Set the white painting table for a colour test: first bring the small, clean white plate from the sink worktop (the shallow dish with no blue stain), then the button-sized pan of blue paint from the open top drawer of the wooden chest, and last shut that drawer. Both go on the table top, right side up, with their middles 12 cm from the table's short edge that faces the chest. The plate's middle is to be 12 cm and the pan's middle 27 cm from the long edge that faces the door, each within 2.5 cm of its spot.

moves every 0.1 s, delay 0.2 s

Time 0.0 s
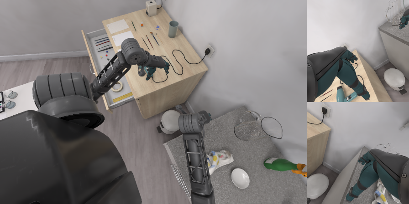C569 R556659285500600500591499541096t515488623i521606624m504606625r487607622e542630185 L503636342499600500409500459096t515512623i521394624m504394625r487393622e413637302 E566569

hold
E491498
E468492
E434483
E399474
E371467
E355463
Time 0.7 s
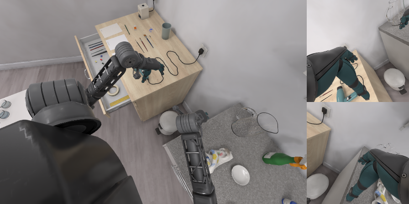C567 R548660292500600500585499553096t515488623i521606624m504606625r487607622e549631191 L488637341499600500416499446096t515512623i521394624m504394625r487393622e404637288 E558567

E354463
E369467
E397474
E434483
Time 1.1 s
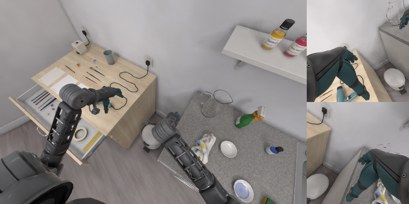C560 R514662306500600501549499587096t515488623i521606624m504606625r487607622e563633218 L438639320500600500452499412096t515512623i521394624m504394625r487393622e390639234 E529559

hold
hold
hold
hold
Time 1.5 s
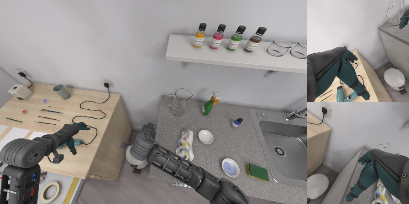C554 R487664306500600501515499599096t515488623i521606624m504606625r487607622e564634240 L410641292500600499486499401096t515512623i521394624m504394625r487393622e396641194 E508554

hold
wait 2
B500494497
B500482492
B500467485
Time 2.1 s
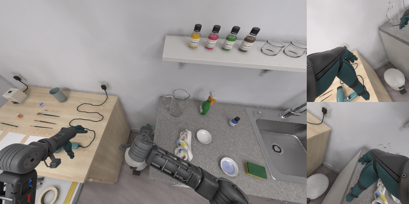C554 R486664305500600501514499599096t515488623i521606624m504606625r487607622e564635241 L410641291500600500487499401096t515512623i521394624m504394625r487393622e396641193 E508554

B500454479
B501443474
B503436471
B504433470
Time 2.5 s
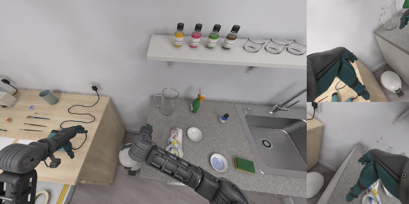C554 R486664306500600501514499599096t515488623i521606624m504606625r487607622e560635242 L410641291500600499487499401096t515512623i521394624m504394625r487393622e393641193 E508554

B505434470
B506439472
B507446475
B506456480
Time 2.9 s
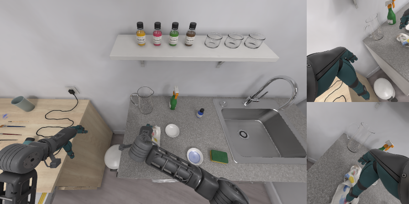C554 R486664305500600500514500599096t515488623i521606624m504606625r487607622e564635241 L410641291500600499487499401096t515512623i521394624m504394625r487393622e396641193 E508554

B505469486
B503484492
hold
hold
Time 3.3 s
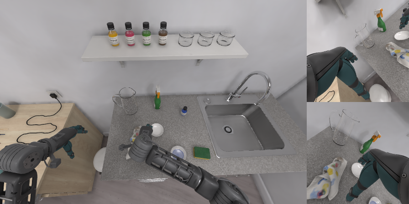C554 R486664305500600500514500599096t515488623i521606624m504606625r487607622e562635241 L410641291500600499487499401096t515512623i521394624m504394625r487393622e395641193 E508554

hold
hold
hold
hold
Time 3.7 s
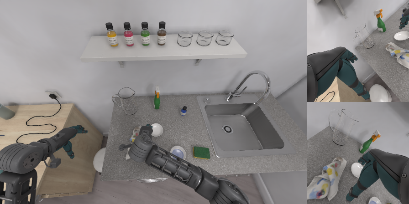C554 R486664305500600501514499599096t515488623i521606624m504606625r487607622e564635241 L410641291500600500487499401096t515512623i521394624m504394625r487393622e396641193 E508554

R501499500 L501500501t500499500i500501500m500501500r500501500
R507494499 L507500506t500489501i500512501m500512500r500512500
R516487498500501500500 L514500514501500500500i500513501r500512500
R528477498500502500500 L524499524502500500500t500485501i500513500m500512500r500512500
R537468497500503500500 L532499532503500500500t500487500i500512500m500512500r500512500
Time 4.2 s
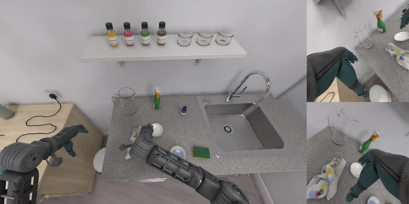C554 R488662305500600501514499599096t515488623i521606624m504606625r487607622e564634241 L412641293500600499487499401089t515506624i521402625m504401625r487400622e396641194 E508554

R545462496500503500500 L540499539503500500500t500487500i500512500m500512500r500512500
R549459495500503500500e534490499 L545499541503499499500t500489500i500505500m500512500r500512500
R551458495499504500500 L549499540503499499500t500496500i500505500m500505500r500505500
R552458495499504499500 L552499537504500499500t500497500i500504500m500504500r500504500
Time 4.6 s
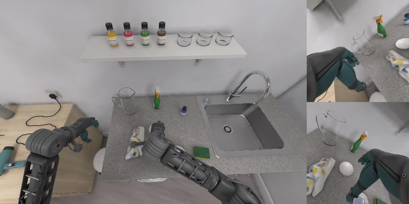C554 R503650304499600501518499598096t515488623i521606624m504606625r487607622e574633240 L425641306500600503487503401058t515490624i521418625m504416625r488415622e396643208 E508554

R553461493499504499500 L555499531504500500500t500498500i500503500m500501500
R554463492500503499500 L558499525505499499500t500488498i500507499m500504499
R557467491500504500500 L561500517508499499500t500497500i500503500m500502500
R559471489500504500500e539486482 L562500509511499499500t500502500i500499500m500501500
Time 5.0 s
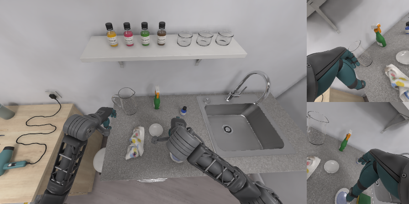C554 R524633301500600500523500597096t515488623i521606624m504606625r487607622e587629238 L446641320500600507488507401049t515485624i521421625m504421625r488421622e404645226 E508554

R560476487499504500500 L563500499515498498500
R561480486499504499500e546478471 L564500493518497498500m500499500
R562485485500504500500e550472462 L563500484519497498500e515505489
R564488484500504500500e549471453 L560500479518498498500e505501497
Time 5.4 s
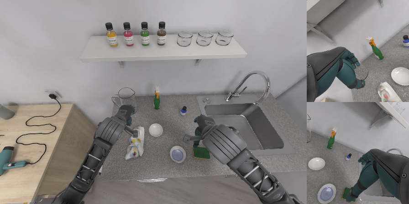C554 R551621296500600500529500596096t515488623i521606624m504606625r487607622e607622228 L474640324502596527492527404047t515484624i521422625m504422625r488421622e420648229 E508554

R564493483500504500500 L552501477516498498500e503501501
R563496482499503500500 L544501478513498498500e506500503
R560499483500503500500 L532501482509499499500e503498508
R557499484500503499500e515483445 L520500488506499500500e502498507
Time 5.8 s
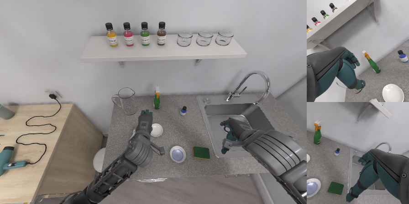C554 R576618289499600500534500594096t515488623i521606624m504606625r487607622e625610206 L496640316502588548495548412048t515485624i521422625m504422625r488421622e423649229 E508554

R553500485500504499500e505493451 L509501494503500500500
R550500485e497504459
R542499488500503500500e494508470 L501500500
R530500492
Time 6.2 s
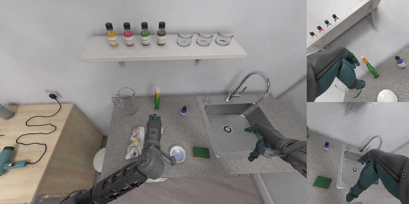C554 R598618283500600500537500593096t515488623i521606624m504606625r487607622e629606186 L502640313503585553496553415048t515485624i521422625m504422625r488421622e423648230 E508554

R516500496
R507500498
hold
hold
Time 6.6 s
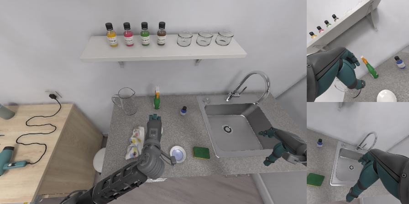C554 R606618280499600500539500592096t515488623i521606624m504606625r487607622e626609181 L502640313503585553496553415048t515485624i521422625m504422625r488421622e423648230 E508554

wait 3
R499500500
hold
R499499501
hold
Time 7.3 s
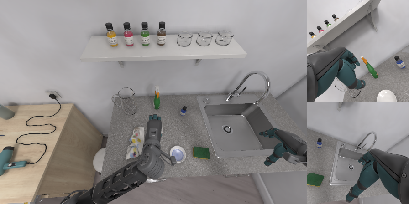C554 R606618280500600500539500592096t515488623i521606624m504606625r487607622e626609181 L502640313503585553496553415048t515485624i521422625m504422625r488421622e423648230 E508554

hold
hold
R500501499 L500501500
R500505500e500504499 L500504500e501505500
R500511500e500510500 L500510500e501511500
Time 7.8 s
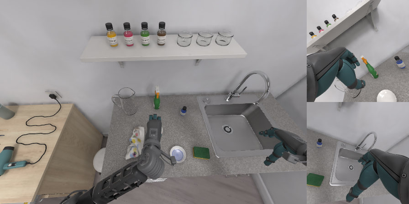C554 R606617280500600500539500592096t515488623i521606624m504606625r487607622e626609181 L502640313503585553496553415048t515485624i521422625m504422625r488421622e423648230 E508554

R500517500e500517500 L500517499e501518500
R500522500e499522499 L500523500e500521499
R500528500e498525498 L500528500e498523498
R500527500e499525498 L500526500e499523499
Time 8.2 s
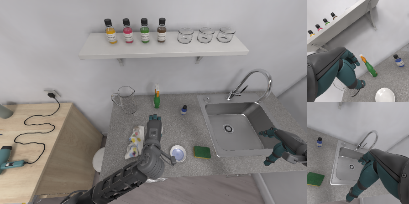C554 R606618281500600500539500592096t515488623i521606624m504606625r487607622e626609181 L502641313503585553496553415048t515485624i521422625m504422625r488421622e423648230 E508554

R500525500e499524499 L500525500e499523500
R500522500e500523500 L500523500e500523500
R500523500e500523500 L500523500e500523500
R500523500e500523500 L500522500e501523500
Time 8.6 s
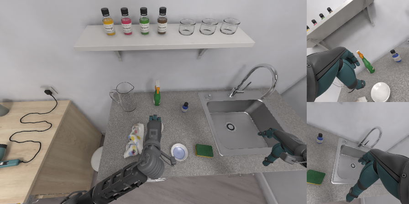C554 R606619281500600500539500592096t515488623i521606624m504606625r487607622e626610181 L502642313503585553496553415048t515485624i521422625m504422625r488421622e423648230 E508554

R500522500e500522500 L500522500e501522500
R500521500e500522500 L500521500e500522500
R500521500e500521500 L500521500e500522501
R500521500e500522500 L500521500e500522501
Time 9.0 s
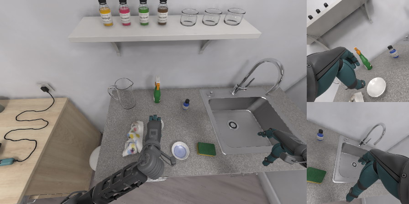C554 R606619281500600500539500592096t515488623i521606624m504606625r487607622e626610181 L502642313503585553496553415048t515485624i521422625m504422625r488421622e423648230 E508554

R500522500e500522500 L500522500e500522500
R500522500e500522500 L500522500e500522500
R500521500e501521500 L500521500e501522500
R500516500e502519502 L500516500e502522502
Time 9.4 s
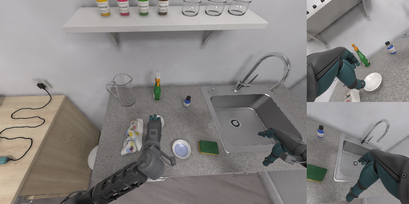C554 R606619281500600500539500592096t515488623i521606624m504606625r487607622e626609181 L502642313503585553496553415048t515485624i521422625m504422625r488421622e423647230 E508554

R500509500e502513502 L500509500e502516503
R500503500
hold
L500501500
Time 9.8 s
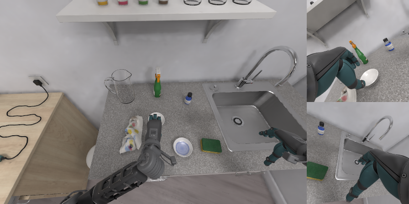C554 R606617280500600500539500592096t515488623i521606624m504606625r487607622e627608181 L502640313503585553496553415048t515485624i521422625m504422625r488421622e423648230 E508554

hold
hold
L501510503t500495500i500505500m500505500r500505500
L502520506
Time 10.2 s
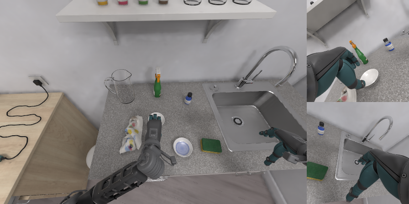C554 R606617280500600500539500592096t515488623i521606624m504606625r487607622e627609181 L502640313503585553496553415048t515485624i521422625m504422625r488421622e423648230 E508554

L502532510500499500500t500495500m500505500r500505500
L503537513t500496500i500504500m500505500r500505500
L503535514t500496500i500504500m500505500r500505500
L502528513i500504500m500505500r500505500e498499503
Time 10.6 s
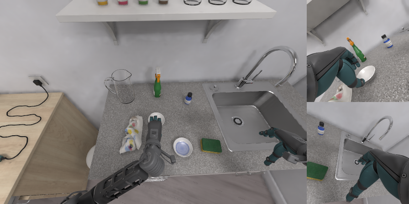C554 R606617280500600500539500592096t515488623i521606624m504606625r487607622e627609181 L503651316502585553496553415037t515479624i521427625m504428625r488427622e423649229 E508554

L501521511t500496500i500504500m500505500r500505500
L500517509t500496500i500504500m500505500r500505500
L500510505t500496500i500504500m500505500r500505500
L500505502t500497500i500504500m500505500r500505500
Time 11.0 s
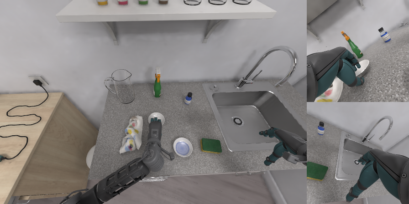C554 R606617281500600500539500592096t515488623i521606624m504606625r487607622e627609181 L503660321502585553496553415028t515476624i521432625m504433625r488433622e423648230 E508554

Lt500499501i500504500m500505500r500505500
Lt500499501i500504500m500505500r500505500
Lt499499501i500504500m500505500r500505500
Lt499498501i500504500m500505500r500505500
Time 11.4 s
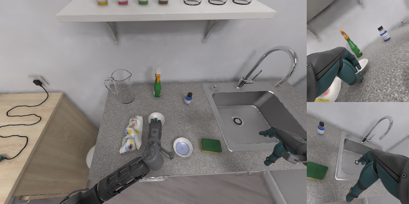C554 R606617280500600500539500592096t515488623i521606624m504606625r487607622e627609181 L504661321502585553497553415015t516468624i521437625m504440625r488439622e423648230 E508554

Lt499497500i500505500m500505500r500505500
Lt500496500i500505500m500505500r500501500
Lt500496500i500505500m500505500
L500500500t500496500i500505500
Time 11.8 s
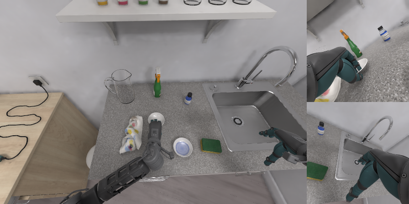C554 R606617281500600500539500592096t515488623i521606624m504606625r487607622e627609181 L504661322502585553496553415006t515465624i521442625m504446625r487444622e423648230 E508554

Lt500501500i500505500m500501500
Lt501493497i500503498m500503498r500502499
Lt502481492i499509495m500506496r500503499
L500495499t503471487i499513493m501508495r500504498
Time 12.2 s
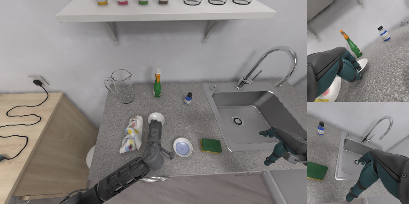C554 R606617281500600500539500592096t515488623i521606624m504606625r487607622e627609181 L504661322502585553496553415001t515463624i521447626m504449626r488444622e423648230 E508554

L500485498t503474488
L500471497t502475489i499514494
L500456495t501479491i499514494m500507497e504498508
L497445493e505497511
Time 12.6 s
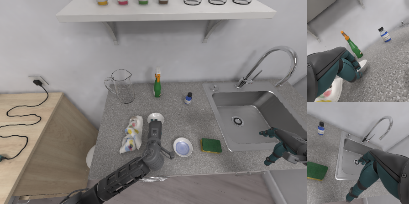C554 R606617280500600500539500592096t515488623i521606624m504606625r487607622e627609181 L503656321502585553496553415000t516460623i521445625m505449625r487446621e423648231 E508554

L492438492t501477489i499516493m500508496e505496513
L478443495500498500500t502474487i498518492m500509495e501497511
L460456500500494500500t502472486i498519491r501503499e491497507
L445474506500490501500e479498500
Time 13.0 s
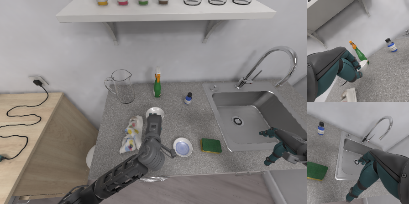C554 R606617280500600500539500592096t515488623i521606624m504606625r487607622e627609181 L500633318502585553497553415000t516460623i522445625m505449625r487445621e425647235 E508554

L437489510500489501500e469497493
L435498512500489500500e464496489
L434500512501489500500e463495487
L434500512501489500500e464493486
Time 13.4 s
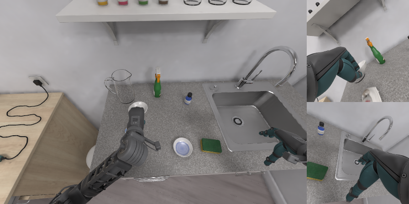C554 R606617280500600500539500592096t515488623i521606624m504606625r487607622e627609181 L476627321495585552509553415000t516459623i517445625m504450625r488447620e414646233 E508554

L434500512500489501500
L434500512500489500500t501473487i502520490
L434500512500490500500
L434500512500490500500e470488486
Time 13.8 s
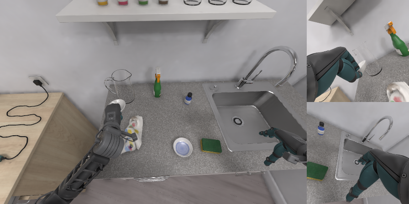C554 R606617280500600500539500592096t515488623i521606624m504606625r487607622e627609181 L449626326487585551521553418000t516459623i518445625m504450625r488447620e400643227 E508554

L434500512500489501500i499519491e472487488
L437500512500489501500e477489489
L443500511500491500500e483491490
L454500509500493500500e487493493
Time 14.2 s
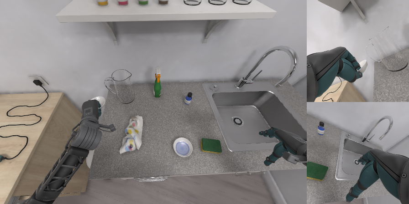C554 R606617280500600500539500592096t515488623i521606624m504606625r487607622e627609181 L425626330481585549531553421000t516460623i519446625m504450625r488446621e391639223 E508554

L467500506500494501500e491495495
L481500504i502520490r500501500
L492500502
hold
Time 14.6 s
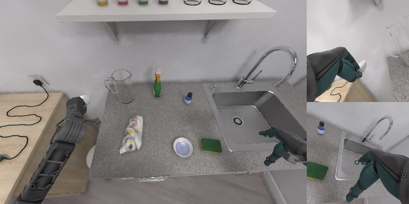C554 R606617281500600500539500592096t515488623i521606624m504606625r487607622e627609181 L408626333476585547538553424000t516459623i518445625m504450625r488447621e385636220 E508554

hold
hold
B500501501
Lt500474487i500520491r500502499 B499502505
B499503510
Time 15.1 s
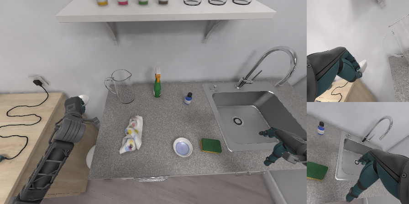C554 R606617280500600500539500592096t515488623i521606624m504606625r487607622e627609181 L407627333476585547538553424000t516459623i519445625m504449625r488446621e385635220 E508554

B499504517
B499506522
B499508528
B499510533
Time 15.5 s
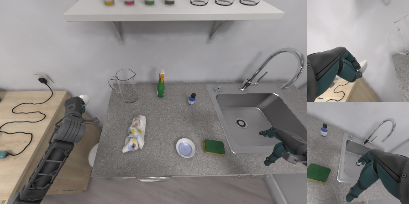C554 R606617281500600500539500592096t515488623i521606624m504606625r487607622e627609181 L407627334476585547538553424000t516460623i521446625m504449625r488446621e385636220 E508554

B498511539
B498513545
B499516550
B500518554
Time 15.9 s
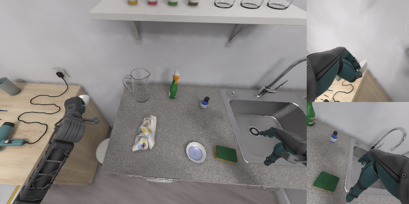C554 R606617280500600500539500592096t515488623i521606624m504606625r487607622e627609181 L407627333476585547538553424000t516460623i521446625m504449625r488446621e385635220 E508554

B500521559
B501523564
B502526568
B504528571
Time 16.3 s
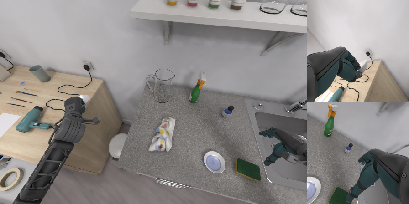C554 R606617280500600500539500592096t515488623i521606624m504606625r487607622e627609181 L407627333476585547538553424000t516460623i521446625m504449625r488446621e385635220 E508554

B505531575
B507533579
B510534582
B513536584
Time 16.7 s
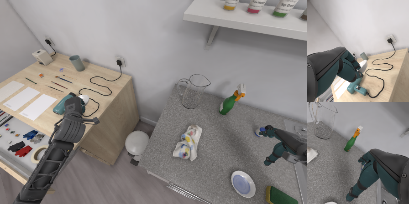C554 R606617281500600500539500592096t515488623i521606624m504606625r487607622e628609177 L407627334476585547538553424000t516460623i521446625m504449625r488446621e388636222 E508554

B515537586
B518538589
B522538591
B525538592
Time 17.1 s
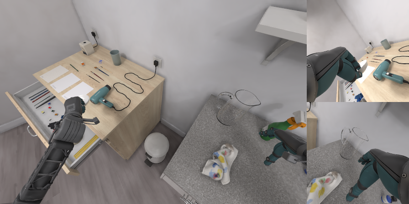C554 R606617280500600500539500592096t515488623i521606624m504606625r487607622e627608181 L407626333476585547538553424000t516460623i521446625m504449625r488446621e385635220 E508554

B527537592
B530536593
B533533594
B535531594
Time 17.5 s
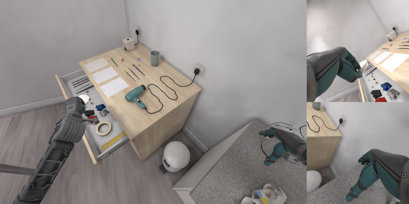C554 R606617280500600500539501592096t515488623i521606624m504606625r487607622e627608181 L407626333476585547538553424000t516460623i521446625m504449625r488446621e385635220 E508554

Lt499474488 B535529593
B536526592
B537522590
B538519589
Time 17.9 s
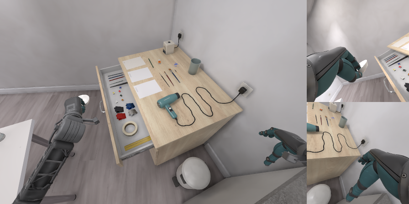C554 R606618280500600500539501592096t515488623i521606624m504606625r487607622e627608181 L407626333476585547538553424000t516460623i521446625m504449625r488446621e385635220 E508554

B537516587
B536513585
B534510582
B532507579
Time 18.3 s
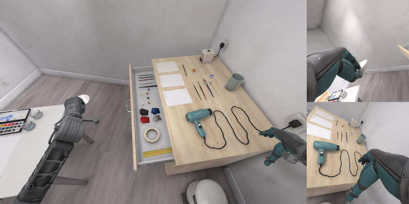C554 R606617281500600500539500592096t515488623i521606624m504606625r487607622e627608175 L407626334476585547538553424000t515460624i521446625m504449625r488446621e386636221 E508554

B530505575
B528504572
B526502568
B523500564
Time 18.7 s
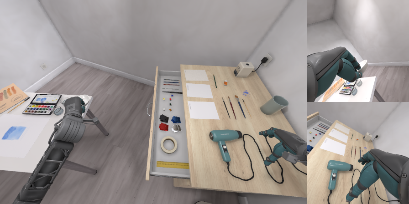C554 R606617281500600500539500592096t515488623i521606624m504606625r487607622e627608181 L407627334476585547538553424000t515460624i521446625m504449625r488446621e385635220 E508554

B520499559
B518499555
B516498550
B513498545
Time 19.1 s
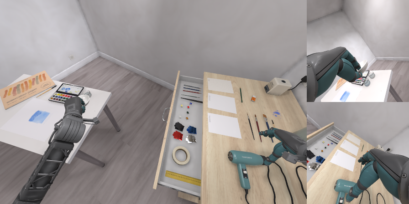C554 R606617280500600500539500592096t515488623i521606624m504606625r487607622e627608181 L407627333476585547538553424000t515460624i521446625m504449625r488446621e385635220 E508554

B511498539
B509498534
B508498529
B506498523
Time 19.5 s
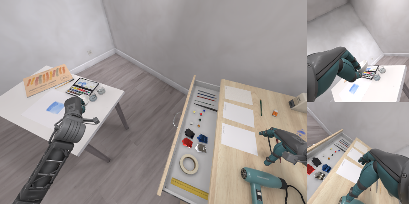C554 R606617280500600500539500592096t515488623i521606624m504606625r487607622e627609181 L407626333476585547538553424000t515460624i521446625m504449625r488446621e385635220 E508554

B504498517
B502499511
hold
hold
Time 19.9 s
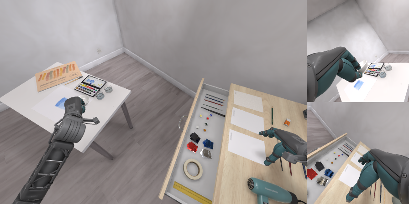C554 R606617280500600500539500592096t515488623i521606624m504606625r487607622e627609181 L407627333476585547538553424000t515460624i521446625m504449625r488446621e385635220 E508554

hold
hold
hold
hold
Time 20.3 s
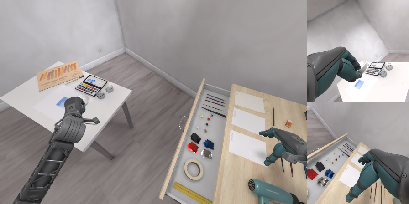C554 R606617280500600500539500592096t515488623i521606624m504606625r487607622e627609181 L407627333476585547538553424000t515460624i521446625m504449625r488446621e385635220 E508554

L496508500500497500500
L492518500500494500500
L486533500500489500500
L481543501500486500500
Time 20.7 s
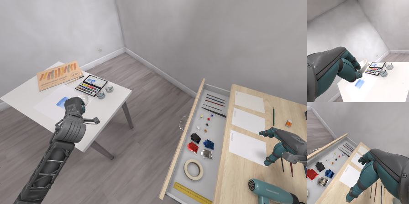C554 R606617281500600500539500592096t515488623i521606624m504606625r487607622e627609181 L406628333474585546540553425000t515460624i521446625m504449625r488446621e386636220 E508554

L477552501500483500500e517512493
L476556501500481500500e518511496
L474558501501480500500e521511500
L474559502501480500500e523511505
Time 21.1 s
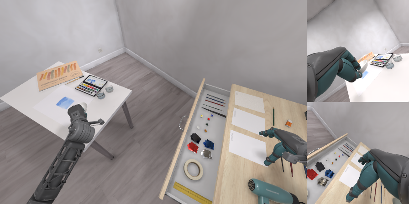C554 R606617280500600500539500592096t515488623i521606624m504606625r487607622e627609181 L398646333466585540554553435000t515460624i521446625m504449625r488446621e391640216 E508554

L474559502500480500500e523510510
L474558502500481500500e523508515
L475558502500482500500e522506518
L477559502500484500500e520503521
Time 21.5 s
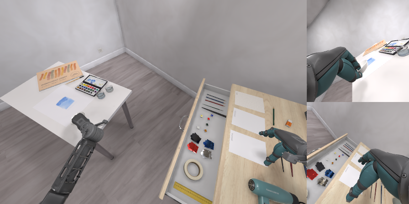C554 R606617280500600500539500592096t515488623i521606624m504606625r487607622e627609181 L387670333456585530570553453000t515460624i521446625m504449625r488446621e400644218 E508554

L481554503500490500500
L486547504
L491536503
L495526502
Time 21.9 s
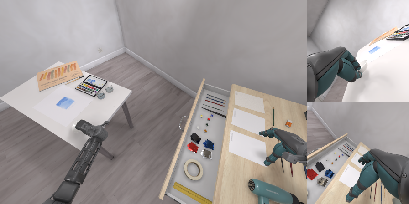C554 R606617281500600500539500592096t515488623i521606624m504606625r487607622e627609181 L378693334452585521578553466000t515460624i521446625m504449625r488446621e408646226 E508554

L498517501
L499512501t498477490i499517492m500508496
L500507500t497479491i499515493m500507496
Lt498476489i498516492
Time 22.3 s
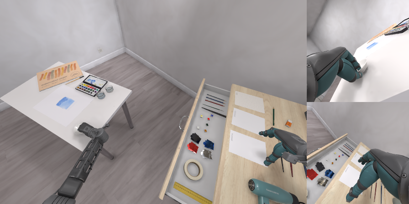C554 R606618280500600500539500592096t515488623i521606624m504606625r487607622e627609181 L376703335452585521578553466000t515461624i521447625m504450625r488446621e410646230 E508554

Lt499472486i498517491m501508495
Lt500472487i500518491
Li503520489
Lt500486495i501511496m500505498r500501500
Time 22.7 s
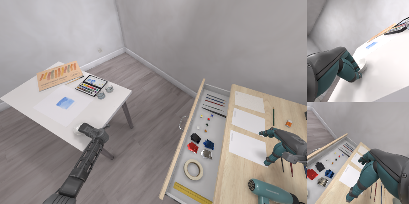C554 R606618281500600500539500592096t515488623i521606624m504606625r487607622e627609181 L376704335452585522578553466000t513461624i518447624m504449625r488446621e410646230 E508554

Lt499500500i499501500m499500500r500501500
L500500500t499502500i498498500m500498500r500498500
L500499499t500504500i498496500m500496500r500496500
L502495499t500510499i498488500m500487500r500489501
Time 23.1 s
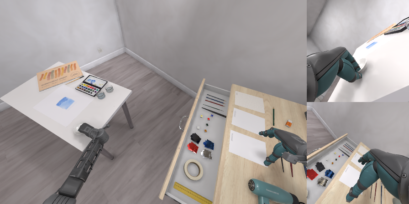C554 R606618281500600500539500592096t515488623i521606624m504606625r487607622e627609181 L376704335452585521578553466001t513463624i518446625m504448625r487445621e410646230 E508554

L505489498t501514500i500486500m500484500r500490500
L509479497t501509500i502490500m500488500r500491500
L511470496499501498500i503496500
L510460496497504495500t501499500i503500500
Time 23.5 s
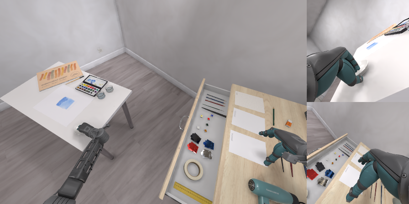C554 R606617281500600500539500592096t515488623i521606624m504606625r487607622e627609181 L378700334452585521578553466027t514475624i517433625m504433625r487434622e410646228 E508554

L506451497494508490500e482498484
L503449498492510487500e478495487
L502452498492510487500e481494493
L503462499494508489500i501500500e487495498
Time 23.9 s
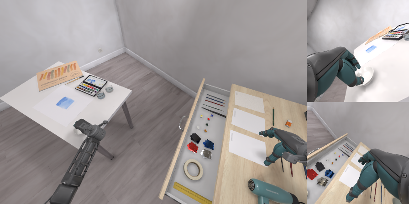C554 R606617280500600500539500592096t515488623i521606624m504606625r487607622e627609181 L382682333464591519580541456027t515474624i520432625m504432625r487432622e404645222 E508554

L503474499496505492500e491496501
L501485499498503496500
L500493500499501498500
hold
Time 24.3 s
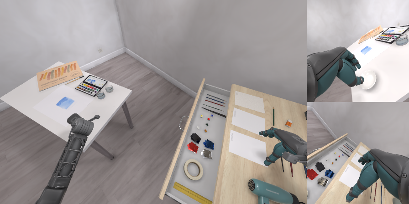C554 R606617280500600500539500592096t515488623i521606624m504606625r487607622e627609181 L383671332476596516580528447027t515474624i521432625m504432625r487432622e401644221 E508554

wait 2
Li500499501
Lt500504501i499494502m500504498r500501500
Lt500516503i498482503m501516486r501512493
Lt500526502i496471500m502523469r502524477
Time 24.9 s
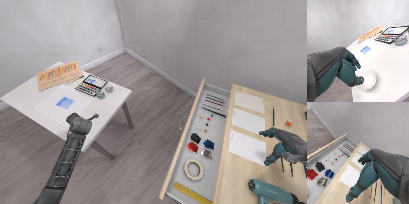C554 R606617280500600500539500592096t515488623i521606624m504606625r487607622e627609181 L383670332477596515580527447027t515474624i521432625m504432625r487432622e400644222 E508554

Lt500529499i495471497m502518458r502526457
Lt500523496i496480496m501508466r503514454
Lm501502484r501504471
Lm500501494r499499489
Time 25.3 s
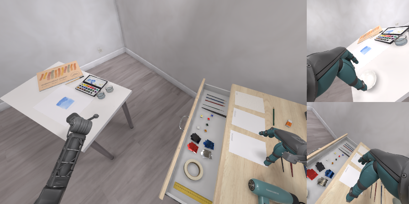C554 R606617280500600500539500592096t515488623i521606624m504606625r487607622e627609181 L383670332477596515580527447059t515502626i516400626m506456586r491460587e400644222 E508554

Lm500500497r500500496
hold
B504499494
B511497483
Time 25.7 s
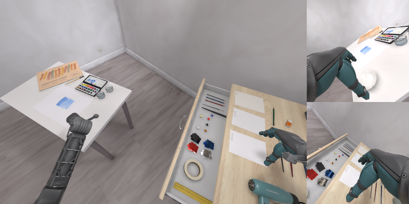C554 R606617280500600500539500592096t515488623i521606624m504606625r487607622e627609181 L383670332477596515580527447070t515512623i515396624m506457575r490460567e400644222 E508554

B521493469
B531490456
B540488444
B547488434
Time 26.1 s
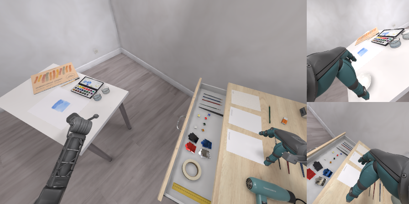C554 R606618280500600500539500592096t515488623i521606624m504606625r487607622e627609181 L383670332477596515580527447070t515512623i515396624m506456575r490460566e400644222 E508554

B553489426
B557491421
B560493418
B561497418
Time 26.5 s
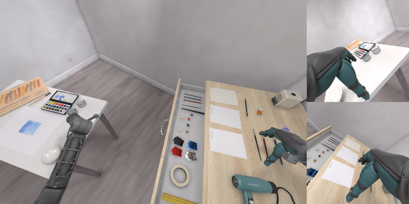C554 R606617280500600500539500592096t515488623i521606624m504606625r487607622e627609180 L383670332477596515580527447070t515512623i515396624m506456575r490460566e402644227 E508554

B559500420
B555503425
B549506431
B542508441
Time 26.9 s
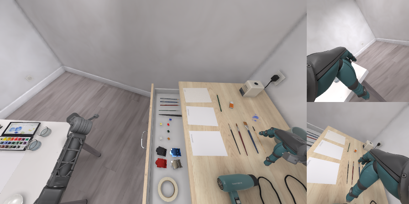C554 R606617281500600500539500592096t515488623i521606624m504606625r487607622e626609181 L383670332477596515580527447070t515512623i515396624m506456575r490460566e400644222 E508554

B533507452
B524506465
B514504478
hold
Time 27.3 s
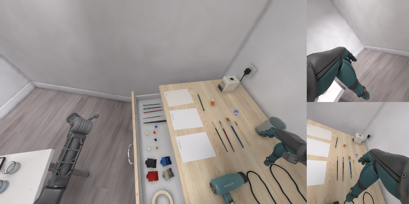C554 R606617281500600500539500592096t515488623i521606624m504606625r487607622e627609181 L383670332477596515580528447070t515512623i515396624m506456575r490460566e400644221 E508554

hold
hold
hold
hold
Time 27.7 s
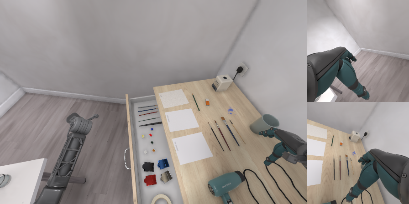C554 R606617281500600500539500592096t515488623i521606624m504606625r487607622e627609181 L383670332477596515580527447070t515512623i515396624m506456575r490460566e400644222 E508554

hold
hold
hold
hold
hold
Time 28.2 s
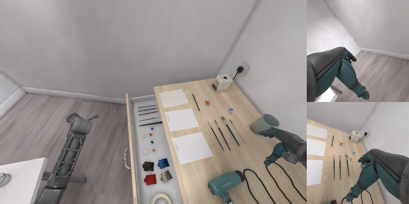C554 R606617280500600500539500592096t515488623i521606624m504606625r487607622e627609181 L383670332477596515580527447070t515512623i515396624m506456575r490460566e400644221 E508554

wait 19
L507500500499505500500t500488501i500507501
L516500501498511501500t501484500i500512501
L527500501497519501500t500484496i500512500
L536500502497525501500t500488490
L543500502496530502500t501488484i500509488
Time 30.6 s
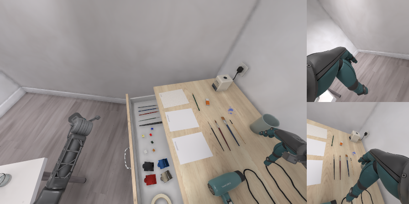C554 R606617280500600500539500592096t515488623i521606624m504606625r487607622e627609181 L389670332479596516572527436049t515496623i515408626m506456575r490460566e398643220 E508554

L546500502496533502500t501489487i501512482e479490495
L548500502495535502500t501488492i501510484e477487499
L548500502495535501500t500497497i501509492e477485505
L549500503495535501500t500498499i499499500
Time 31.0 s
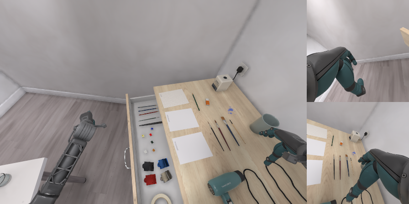C554 R606617280500600500539500592096t515488623i521606624m504606625r487607622e627609181 L407670333483597518536523410027t516482607i516422609m506456575r490460566e391640217 E508554

L549501504495535501500t500495499i500503499m500500498r500500499
L548501504495535502500t500497500i500504500m501500500r500499500
L548501504495535502500i500503499m501500500
L548501503497535503500t500496499i501507498m500500499r500500499
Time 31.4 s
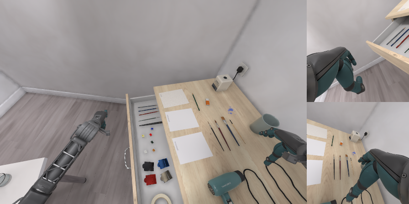C554 R606617280500600500539500592096t515488623i521606624m504606625r487607622e627609181 L427671335490598518489517402020t516477606i516426607m506456573r490460565e384634223 E508554

L548502503499535503500t501500500i500502500m499500500r500500501
L548503503500535504500t500498499i501506499m499500499r500500499
L548503503501535505500t500502501i499498501m500500501r500500501
L548503504501535505500i500498501
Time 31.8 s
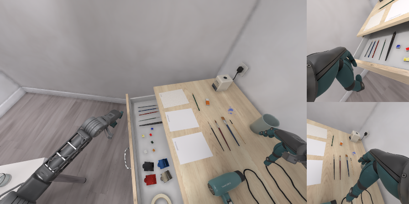C554 R606617280500600500539500592096t515488623i521606624m504606625r487607622e627609181 L446672336493598519444512418016t517475606i517431607m506456573r490460566e382629235 E508554

L548503504500535505500
L548503504500534505500
L548504503501535505500
L546507503501535505500
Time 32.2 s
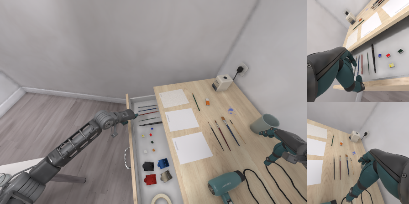C554 R606617281500600500539500592096t515488623i521606624m504606625r487607622e627609181 L466673337496597522412507454018t517477607i517429608m506456574r490460566e388626249 E508554

L542510503501534505500
L535516503501527504500
L528524502500519502500
L519534501500510501500
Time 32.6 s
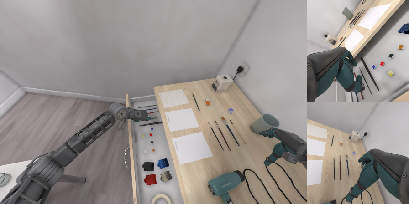C554 R606617281500600500539500592096t515488623i521606624m504606625r487607622e627609181 L483677339500597524400501497019t517477607i517429608m506456574r490460566e402625261 E508554

L512541501
L507545501
L505543501
L503534501
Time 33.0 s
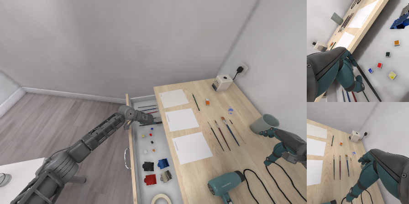C554 R606617280500600500539500592096t515488623i521606624m504606625r487607622e627609181 L489692339502597524400500506019t517477607i517429608m506456574r490460566e412628262 E508554

L502524500
L501512500
hold
L500500500
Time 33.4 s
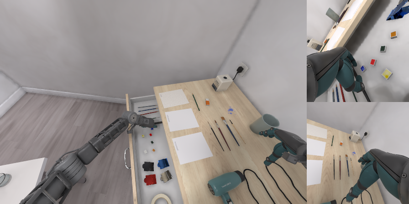C554 R606617280500600500539500592096t515488623i521606624m504606625r487607622e627609181 L490703339502597524400500506019t517477607i517429608m506456574r490460566e417630262 E508554

hold
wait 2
L505504501
L510509501
L514513501
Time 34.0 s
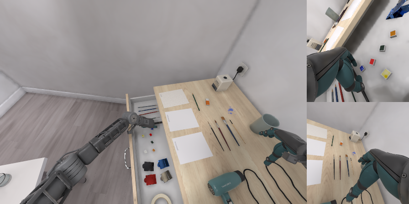C554 R606617280500600500539500592096t515488623i521606624m504606625r487607622e627609181 L490703339502597524400500506019t517477607i517429608m506456574r490460566e418630262 E508554

L512514501
L508514501
L504513501
L502512501
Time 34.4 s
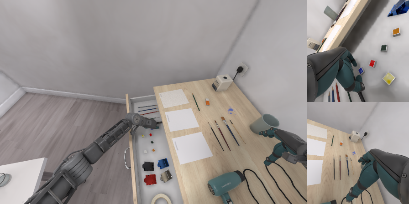C554 R606617280500600500539500592096t515488623i521606624m504606625r487607622e627609181 L495708340502597524400500506019t517477607i517429608m506456574r490460566e425631263 E508554

L501510500
L500507500
hold
hold
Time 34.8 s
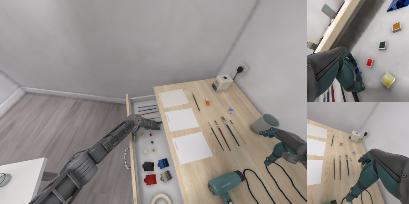C554 R606617280500600500539500592096t515488623i521606624m504606625r487607622e627609181 L496713340502597524400501506018t517477607i517430607m506456574r490460566e428631263 E508554

L499502500t501495500i500504501
L499501500
Li500504501
Lt500498500i500504501
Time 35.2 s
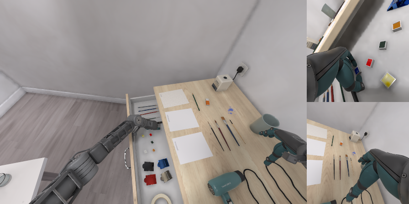C554 R606617281500600500539500592096t515488623i521606624m504606625r487607622e627609181 L496713340502597524400501506014t517473607i517432607m506456574r490460566e428631263 E508554

Li500505500
Lt500498500i501505500
Lt500497500i500505500
Lt500500499i500500501
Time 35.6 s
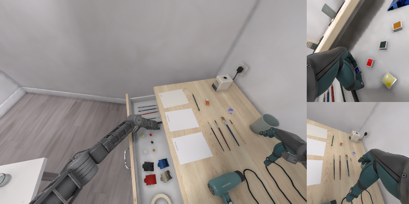C554 R606617281500600500539500592096t515488623i521606624m504606625r487607622e627609181 L496713340502597524400501506010t517471607i518436607m506456574r490460566e428631263 E508554

Lt500499499i500502499m500500499r500500499
Lt501497498i501503498m500500497r500500497
L499501499
Lt500497499i500504499m500500497r500500497
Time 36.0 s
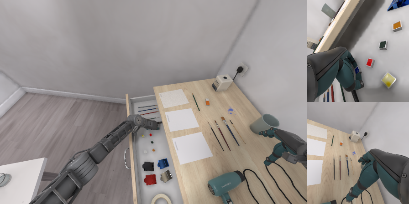C554 R606617281500600500539500592096t515488623i521606624m504606625r487607622e627609181 L496713340502597524400500506008t517470606i518438607m506456573r490460565e428631263 E508554

Lt500498499m500500497r500500497
L500499499t499499500i500502500m500500497
L500495499m500500497r500499498
L500491500t500499499
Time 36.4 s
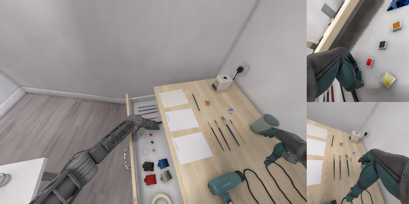C554 R606617281500600500539500592096t515488623i521606624m504606625r487607622e627609181 L496713340502597524400500506008t518470606i518438607m506456569r490460561e428631263 E508554

L499489500i500503499
L499484501
L499476500
L498464500
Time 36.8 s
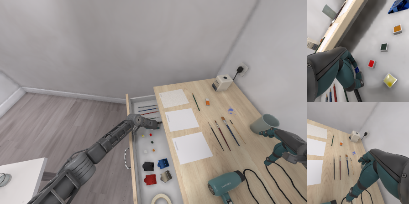C554 R606617281500600500539500592096t515488623i521606624m504606625r487607622e627609181 L495709340501597524400500506008t518470606i518437608m506456567r490459560e426631263 E508554

L496454499
L495450499
L495453499
L496462499
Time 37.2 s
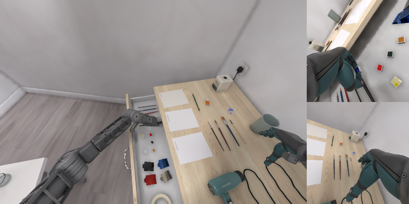C554 R606617280500600500539500592096t515488623i521606624m504606625r487607622e627609181 L494691339502597525400500506008t518470606i518437608m506456567r490459560e416629263 E508554

L497474499
L499485499
hold
L500498500
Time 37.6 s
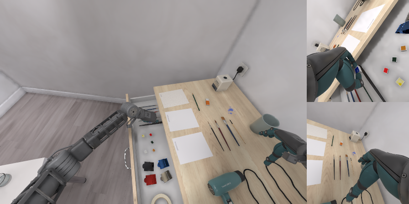C554 R606617280500600500539500592096t515488623i521606624m504606625r487607622e627609181 L493680339501597524400500506008t518470606i518437608m506456567r490459560e412626264 E508554

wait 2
B497499504
B489497516
B478493534
B467489551
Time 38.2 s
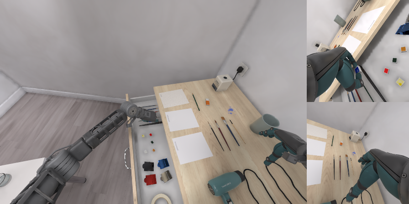C554 R606617281500600500539500592096t515488623i521606624m504606625r487607622e627609181 L493679339502597524400500506008t518470606i518437608m506456567r490459560e411626264 E508554

B459487563
B453488570
B452490572
B455493567
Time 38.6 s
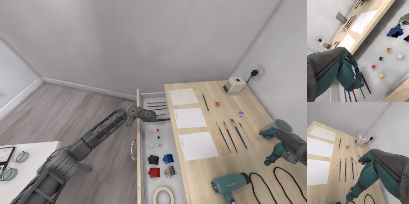C554 R606617281500600500539500592096t515488623i521606624m504606625r487607622e627609181 L493679339502597524400500506008t518470606i518437608m506456567r490459560e411626264 E508554

B462496557
B471499543
B483500526
hold
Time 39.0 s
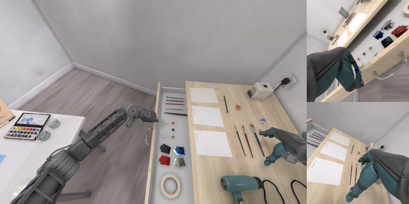C554 R606618280500600500539500592096t515488623i521606624m504606625r487607622e627608182 L493679339502597524400500506008t518470606i518437608m506456567r490459560e410626262 E508554

hold
hold
hold
hold
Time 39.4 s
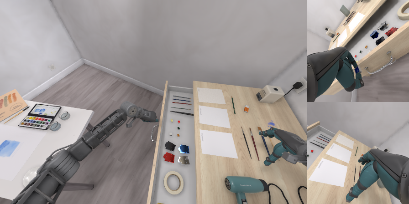C554 R606617281500600500539500592096t515488623i521606624m504606625r487607622e626609181 L493679339502597524400500506008t518470606i518437608m506456567r490459560e411626264 E508554

hold
hold
hold
hold
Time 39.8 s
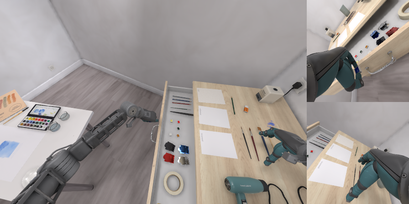C554 R606617281500600500539500592096t515488623i521606624m504606625r487607622e627609181 L493679339502597524400500506008t518470606i518437608m506456567r490459560e411626264 E508554

Le502503498
Le507508494
L501500500e512513490
Le515515489
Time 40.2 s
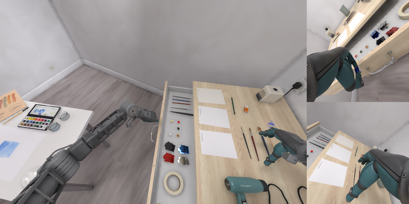C554 R606617281500600500539500592096t515488623i521606624m504606625r487607622e627609181 L493679339502597524400500506008t518470606i518437608m506456567r490459560e412627263 E508554

Le516515489
L494499499e510513487
L484499496500498500500e498510485
L468499492500496500500e480508482
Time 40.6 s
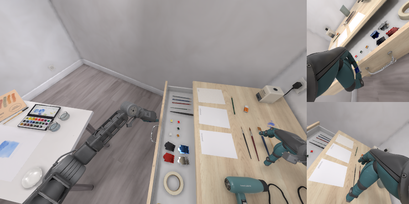C554 R606617280500600500539500592096t515488623i521606624m504606625r487607622e627609181 L493679339502597524400500506008t518470606i518437608m506456567r490459560e418633259 E508554

L453498488500494500500e466505477
L441498486500493500500
L436497484500493500500
L433498483500492500500
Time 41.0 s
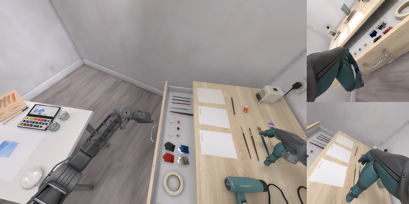C554 R606617280500600500539500592096t515488623i521606624m504606625r487607622e627609181 L479678336500597524400501500008t518470606i518437608m506456567r490459560e406635250 E508554

L433497483500492500500
L433498484499492500500
L433499484499492500500
L432500484500492500500e465485466
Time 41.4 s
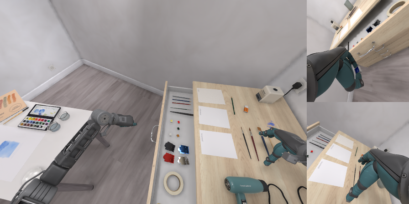C554 R606618280500600500539500592096t515488623i521606624m504606625r487607622e626609181 L455677330498597525401501490008t518470606i518437608m506456567r490459560e392634239 E508554

L432501483500492501500e469485465
L433502483500492501500
L433503484499492500500
L433504484499492500500
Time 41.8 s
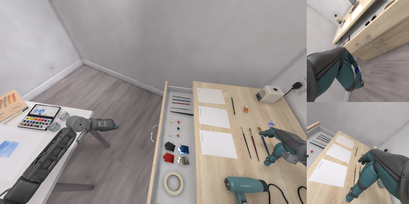C554 R606617280500600500539500592096t515488623i521606624m504606625r487607622e627609181 L428677323495597524402501479008t518470606i518437608m506456567r490459560e377628226 E508554

L433505484500492500500
L433506484500492501500
L433507484500492501500
L433508484500492500500
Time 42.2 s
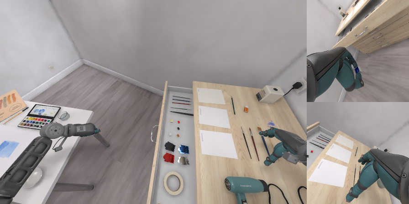C554 R606617281500600500539500592096t515488623i521606624m504606625r487607622e627609181 L401678316493597523405501468008t518470606i518437608m506456567r490459560e369621213 E508554

L433510484500492500500
L433511483499492500500
L433511484499492501500
L433511484500492501500
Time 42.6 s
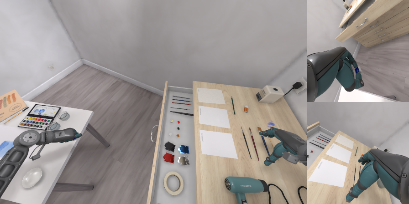C554 R606617280500600500539500592096t515488623i521606624m504606625r487607622e627609181 L370682309490597522410501457008t518470606i518437608m506456567r490459560e367618205 E508554

L433511485500492501500
L436516485500492501500
L439523486500493501500t499499500i501504498m500500501
L455534489500495500500
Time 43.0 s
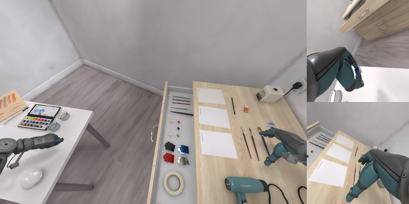C554 R606617280500600500539500592096t515488623i521606624m504606625r487607622e627609181 L347685303488597521414501448008t518470606i518437608m506456567r490459560e366618206 E508554

L476544495i501505498m500500499r500500499
L493543499499499501500t500498499m500499498r500499498
L500533501
L500521500m500499498
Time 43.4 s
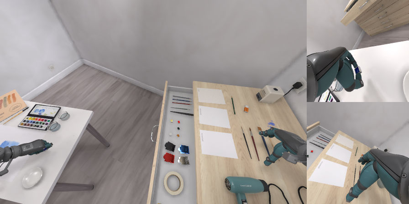C554 R606617280500600500539500592096t515488623i521606624m504606625r487607622e627609181 L328698298487597521418502442008t517470607i518438607m506456568r490459560e368619217 E508554

L499515500i501504498m500500499
L499510500t500499499i501503499m500501500
Li500503499m500501502r500501501
hold
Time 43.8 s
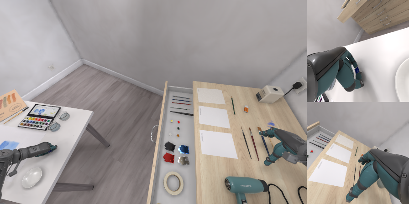C554 R606617280500600500539500592096t515488623i521606624m504606625r487607622e627609181 L328709298486597520418500442008t517470607i518438608m506455565r490458558e372621227 E508554

Lm500500502r500501502
hold
Li501502499
L501500500i500501500m500500499r500500499
Lt500501500i500499500
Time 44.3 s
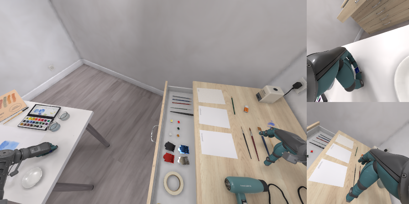C554 R606617281500600500539500592096t515488623i521606624m504606625r487607622e627609181 L328709298486597520418500442008t517470607i518438607m506456568r490459560e372621227 E508554

L501499500t500504500i499497500
L500497500t499506500i499494500m500500501
L500489500t499508501i499492500m500500504r500501503
L502479500t499504500i499495500m500500505r500501505
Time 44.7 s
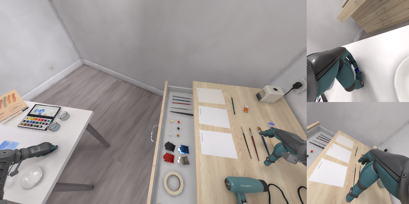C554 R606617280500600500539500592096t515488623i521606624m504606625r487607622e627609181 L328709298486597520418500442010t517471607i518436607m506456567r490459559e372621227 E508554

L512469499500501499500m500500505r500501505
L526466498500502498500t500499499m500500504r500500504e489493458
L545477498499504497500
L559491499498506496500
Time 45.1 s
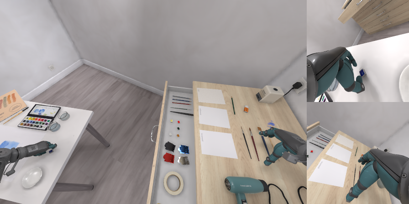C554 R606617281500600500539500592096t515488623i521606624m504606625r487607622e627609181 L329702298486597520418500442020t516478607i517430608m506456572r490460564e370621218 E508554

L567500500499507495500
L568500500499507494500
L566501499499506494500
L565501499498506495500
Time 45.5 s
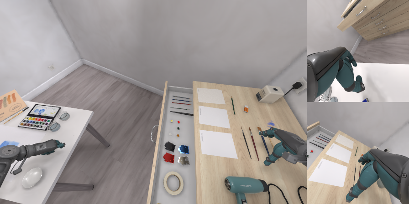C554 R606617280500600500539500592096t515488623i521606624m504606625r487607622e627609181 L351696298492598518414502448019t516477606i517430608m506456574r490460566e369621204 E508554

L566503499498506495500e507506493
L566504499498506495500e507507497
L566506500499506495500e509509500
L566507500499507495500
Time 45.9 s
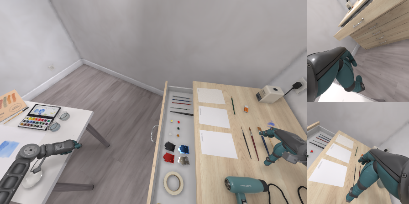C554 R606617280500600500539500592096t515488623i521606624m504606625r487607622e627609181 L377697298500599516411507455019t516477606i517430608m506456574r490460566e373624200 E508554

L566508500499507495500
L564509500498506495500
L564511500498506495500
L564513501499506495500
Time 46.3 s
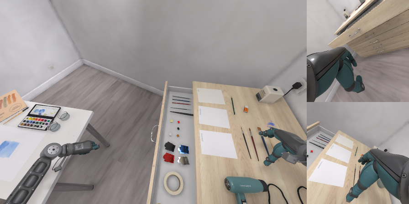C554 R606618281500600500539500592096t515488623i521606624m504606625r487607622e627609181 L408700298508599514407513464019t516477606i517430608m506456574r490460566e378630201 E508554

L565514501499506495500
L564515501498506495500
L564514501498506495500
L564514501499506495500
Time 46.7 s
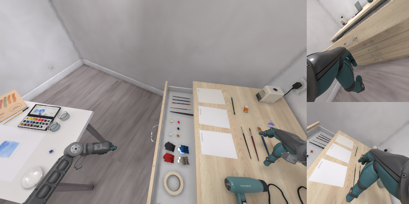C554 R606618280500600500539500592096t515488623i521606624m504606625r487607622e627609181 L431705298515598511406517471019t516477606i517430608m506456574r490460566e384636205 E508554

L564515500499506495500
L562514499499506496500
L558510498499505497500
L550506497499503498500
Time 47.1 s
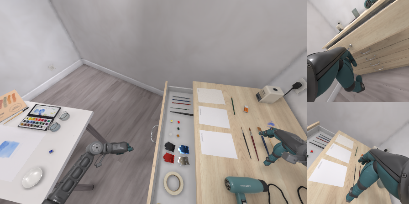C554 R606618280500600500539500592096t515488623i521606624m504606625r487607622e627609181 L457711298522597507405523478019t516477606i517430608m506456574r490460566e396643212 E508554

L537503496
L524501496
L511500498
hold
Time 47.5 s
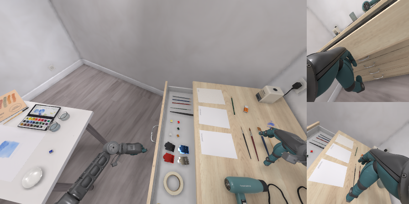C554 R606618281500600500539500592096t515488623i521606624m504606625r487607622e626609181 L478714296525597504405526483019t516477606i517430608m506456574r490460566e407647217 E508554

hold
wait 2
L508500499
L517500497
L525500496
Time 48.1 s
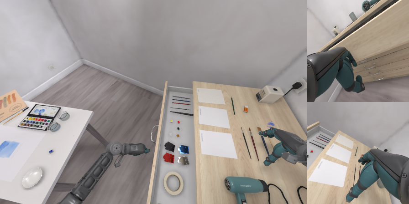C554 R606618280500600500539500592096t515488623i521606624m504606625r487607622e627609181 L480714296526597504405526482019t516477606i517430608m506456574r490460566e408647217 E508554

L527500495
L529500495
L535500493
L550500491
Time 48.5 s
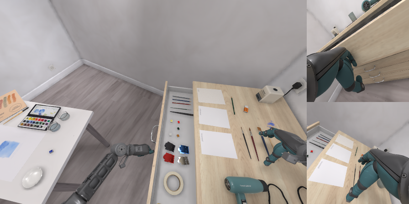C554 R606618280500600500539500592096t515488623i521606624m504606625r487607622e626609181 L488714295525597505405526482018t516477606i517431607m506456574r490460566e411648217 E508554

L560500489i499496500e523504509
L562500488i499495500e520502516
L559500489i499494500e515499523
L556499489e514497528
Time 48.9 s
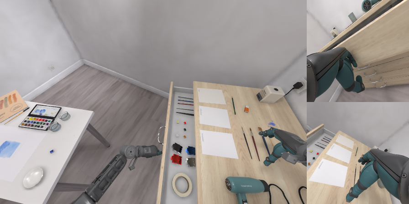C554 R606618280500600500539500592096t515488623i521606624m504606625r487607622e627609181 L503714293527596504405527482017t516477606i517433607m506456574r490460566e419650219 E508554

L555499490i499496501e519497525
L555499490
L553499490
L545498491i500497500
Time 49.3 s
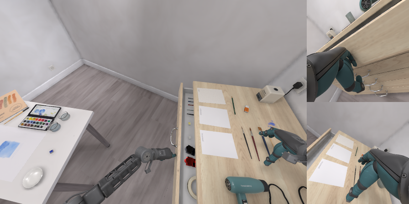C554 R606618281500600500539500592096t515488623i521606624m504606625r487607622e627609181 L524714289526597504405526482019t516477606i517429607m506456574r490460566e425649228 E508554

L535498493
L526499495
L522500496
L520499496i500499500
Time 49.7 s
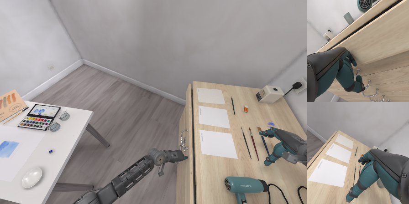C554 R606617281500600500539500592096t515488623i521606624m504606625r487607622e627609181 L542714286526597504405526482020t516477606i517428608m506456574r490460566e439649230 E508554

L520499496e513497505
L514499497i500499500e508497506
L506500499i500500499
Li500501500
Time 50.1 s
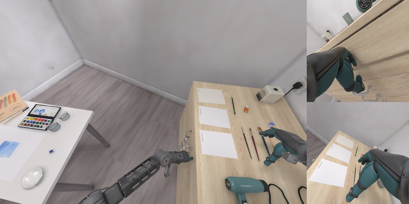C554 R606617280500600500539500592096t515488623i521606624m504606625r487607622e627609181 L549714284526596504405526482020t516477606i517428608m506456574r490460566e443648232 E508554

hold
hold
L491501501t499511505i498487507
L479500503t498512507i498484507
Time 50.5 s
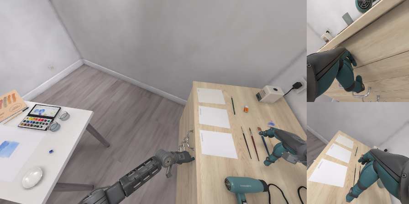C554 R606618281500600500539500592096t515488623i521606624m504606625r487607622e627609181 L550714284526596504405526482019t516477606i517429608m506456574r490460566e443648232 E508554

L463495506i499489505
L453489508i500498501
L451483508t499501501i500502500
L456479507
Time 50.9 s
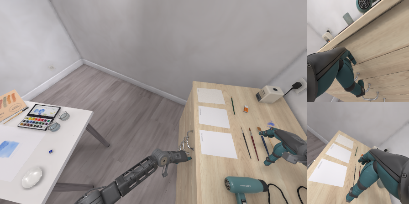C554 R606617280500600500539500592096t515488623i521606624m504606625r487607622e627609181 L540712286526597505405526482038t515488613i515415615m506456574r490460566e432649231 E508554

L468481505t501500500
L479486503
L490493502
hold
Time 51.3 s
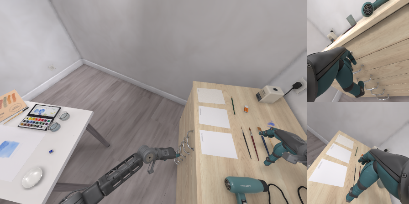C554 R606618280500600500539500592096t515488623i521606624m504606625r487607622e627609181 L525706288526597505405526482037t514489613i515417615m506456574r490460566e421648230 E508554

L500500500
hold
hold
hold
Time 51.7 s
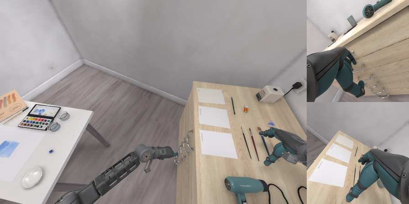C554 R606617280500600500539500592096t515488623i521606624m504606625r487607622e627609181 L522704289526597505405526482037t515489613i515417615m506456574r490460566e418648230 E508554

hold
hold
hold
hold
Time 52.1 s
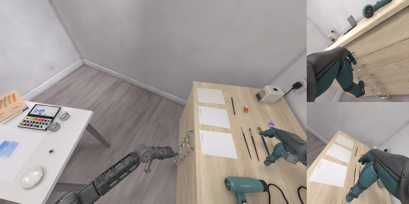C554 R606617280500600500539500592096t515488623i521606624m504606625r487607622e627609181 L522704289526597505405526482037t515489613i515417615m506456574r490460566e418648230 E508554

hold
hold
hold
hold
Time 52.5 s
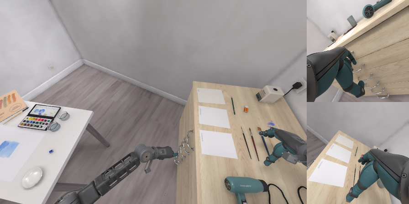C554 R606617280500600500539500592096t515488623i521606624m504606625r487607622e627609181 L522704289526597505405526482037t515489613i515417615m506456574r490460566e418648230 E508554

done
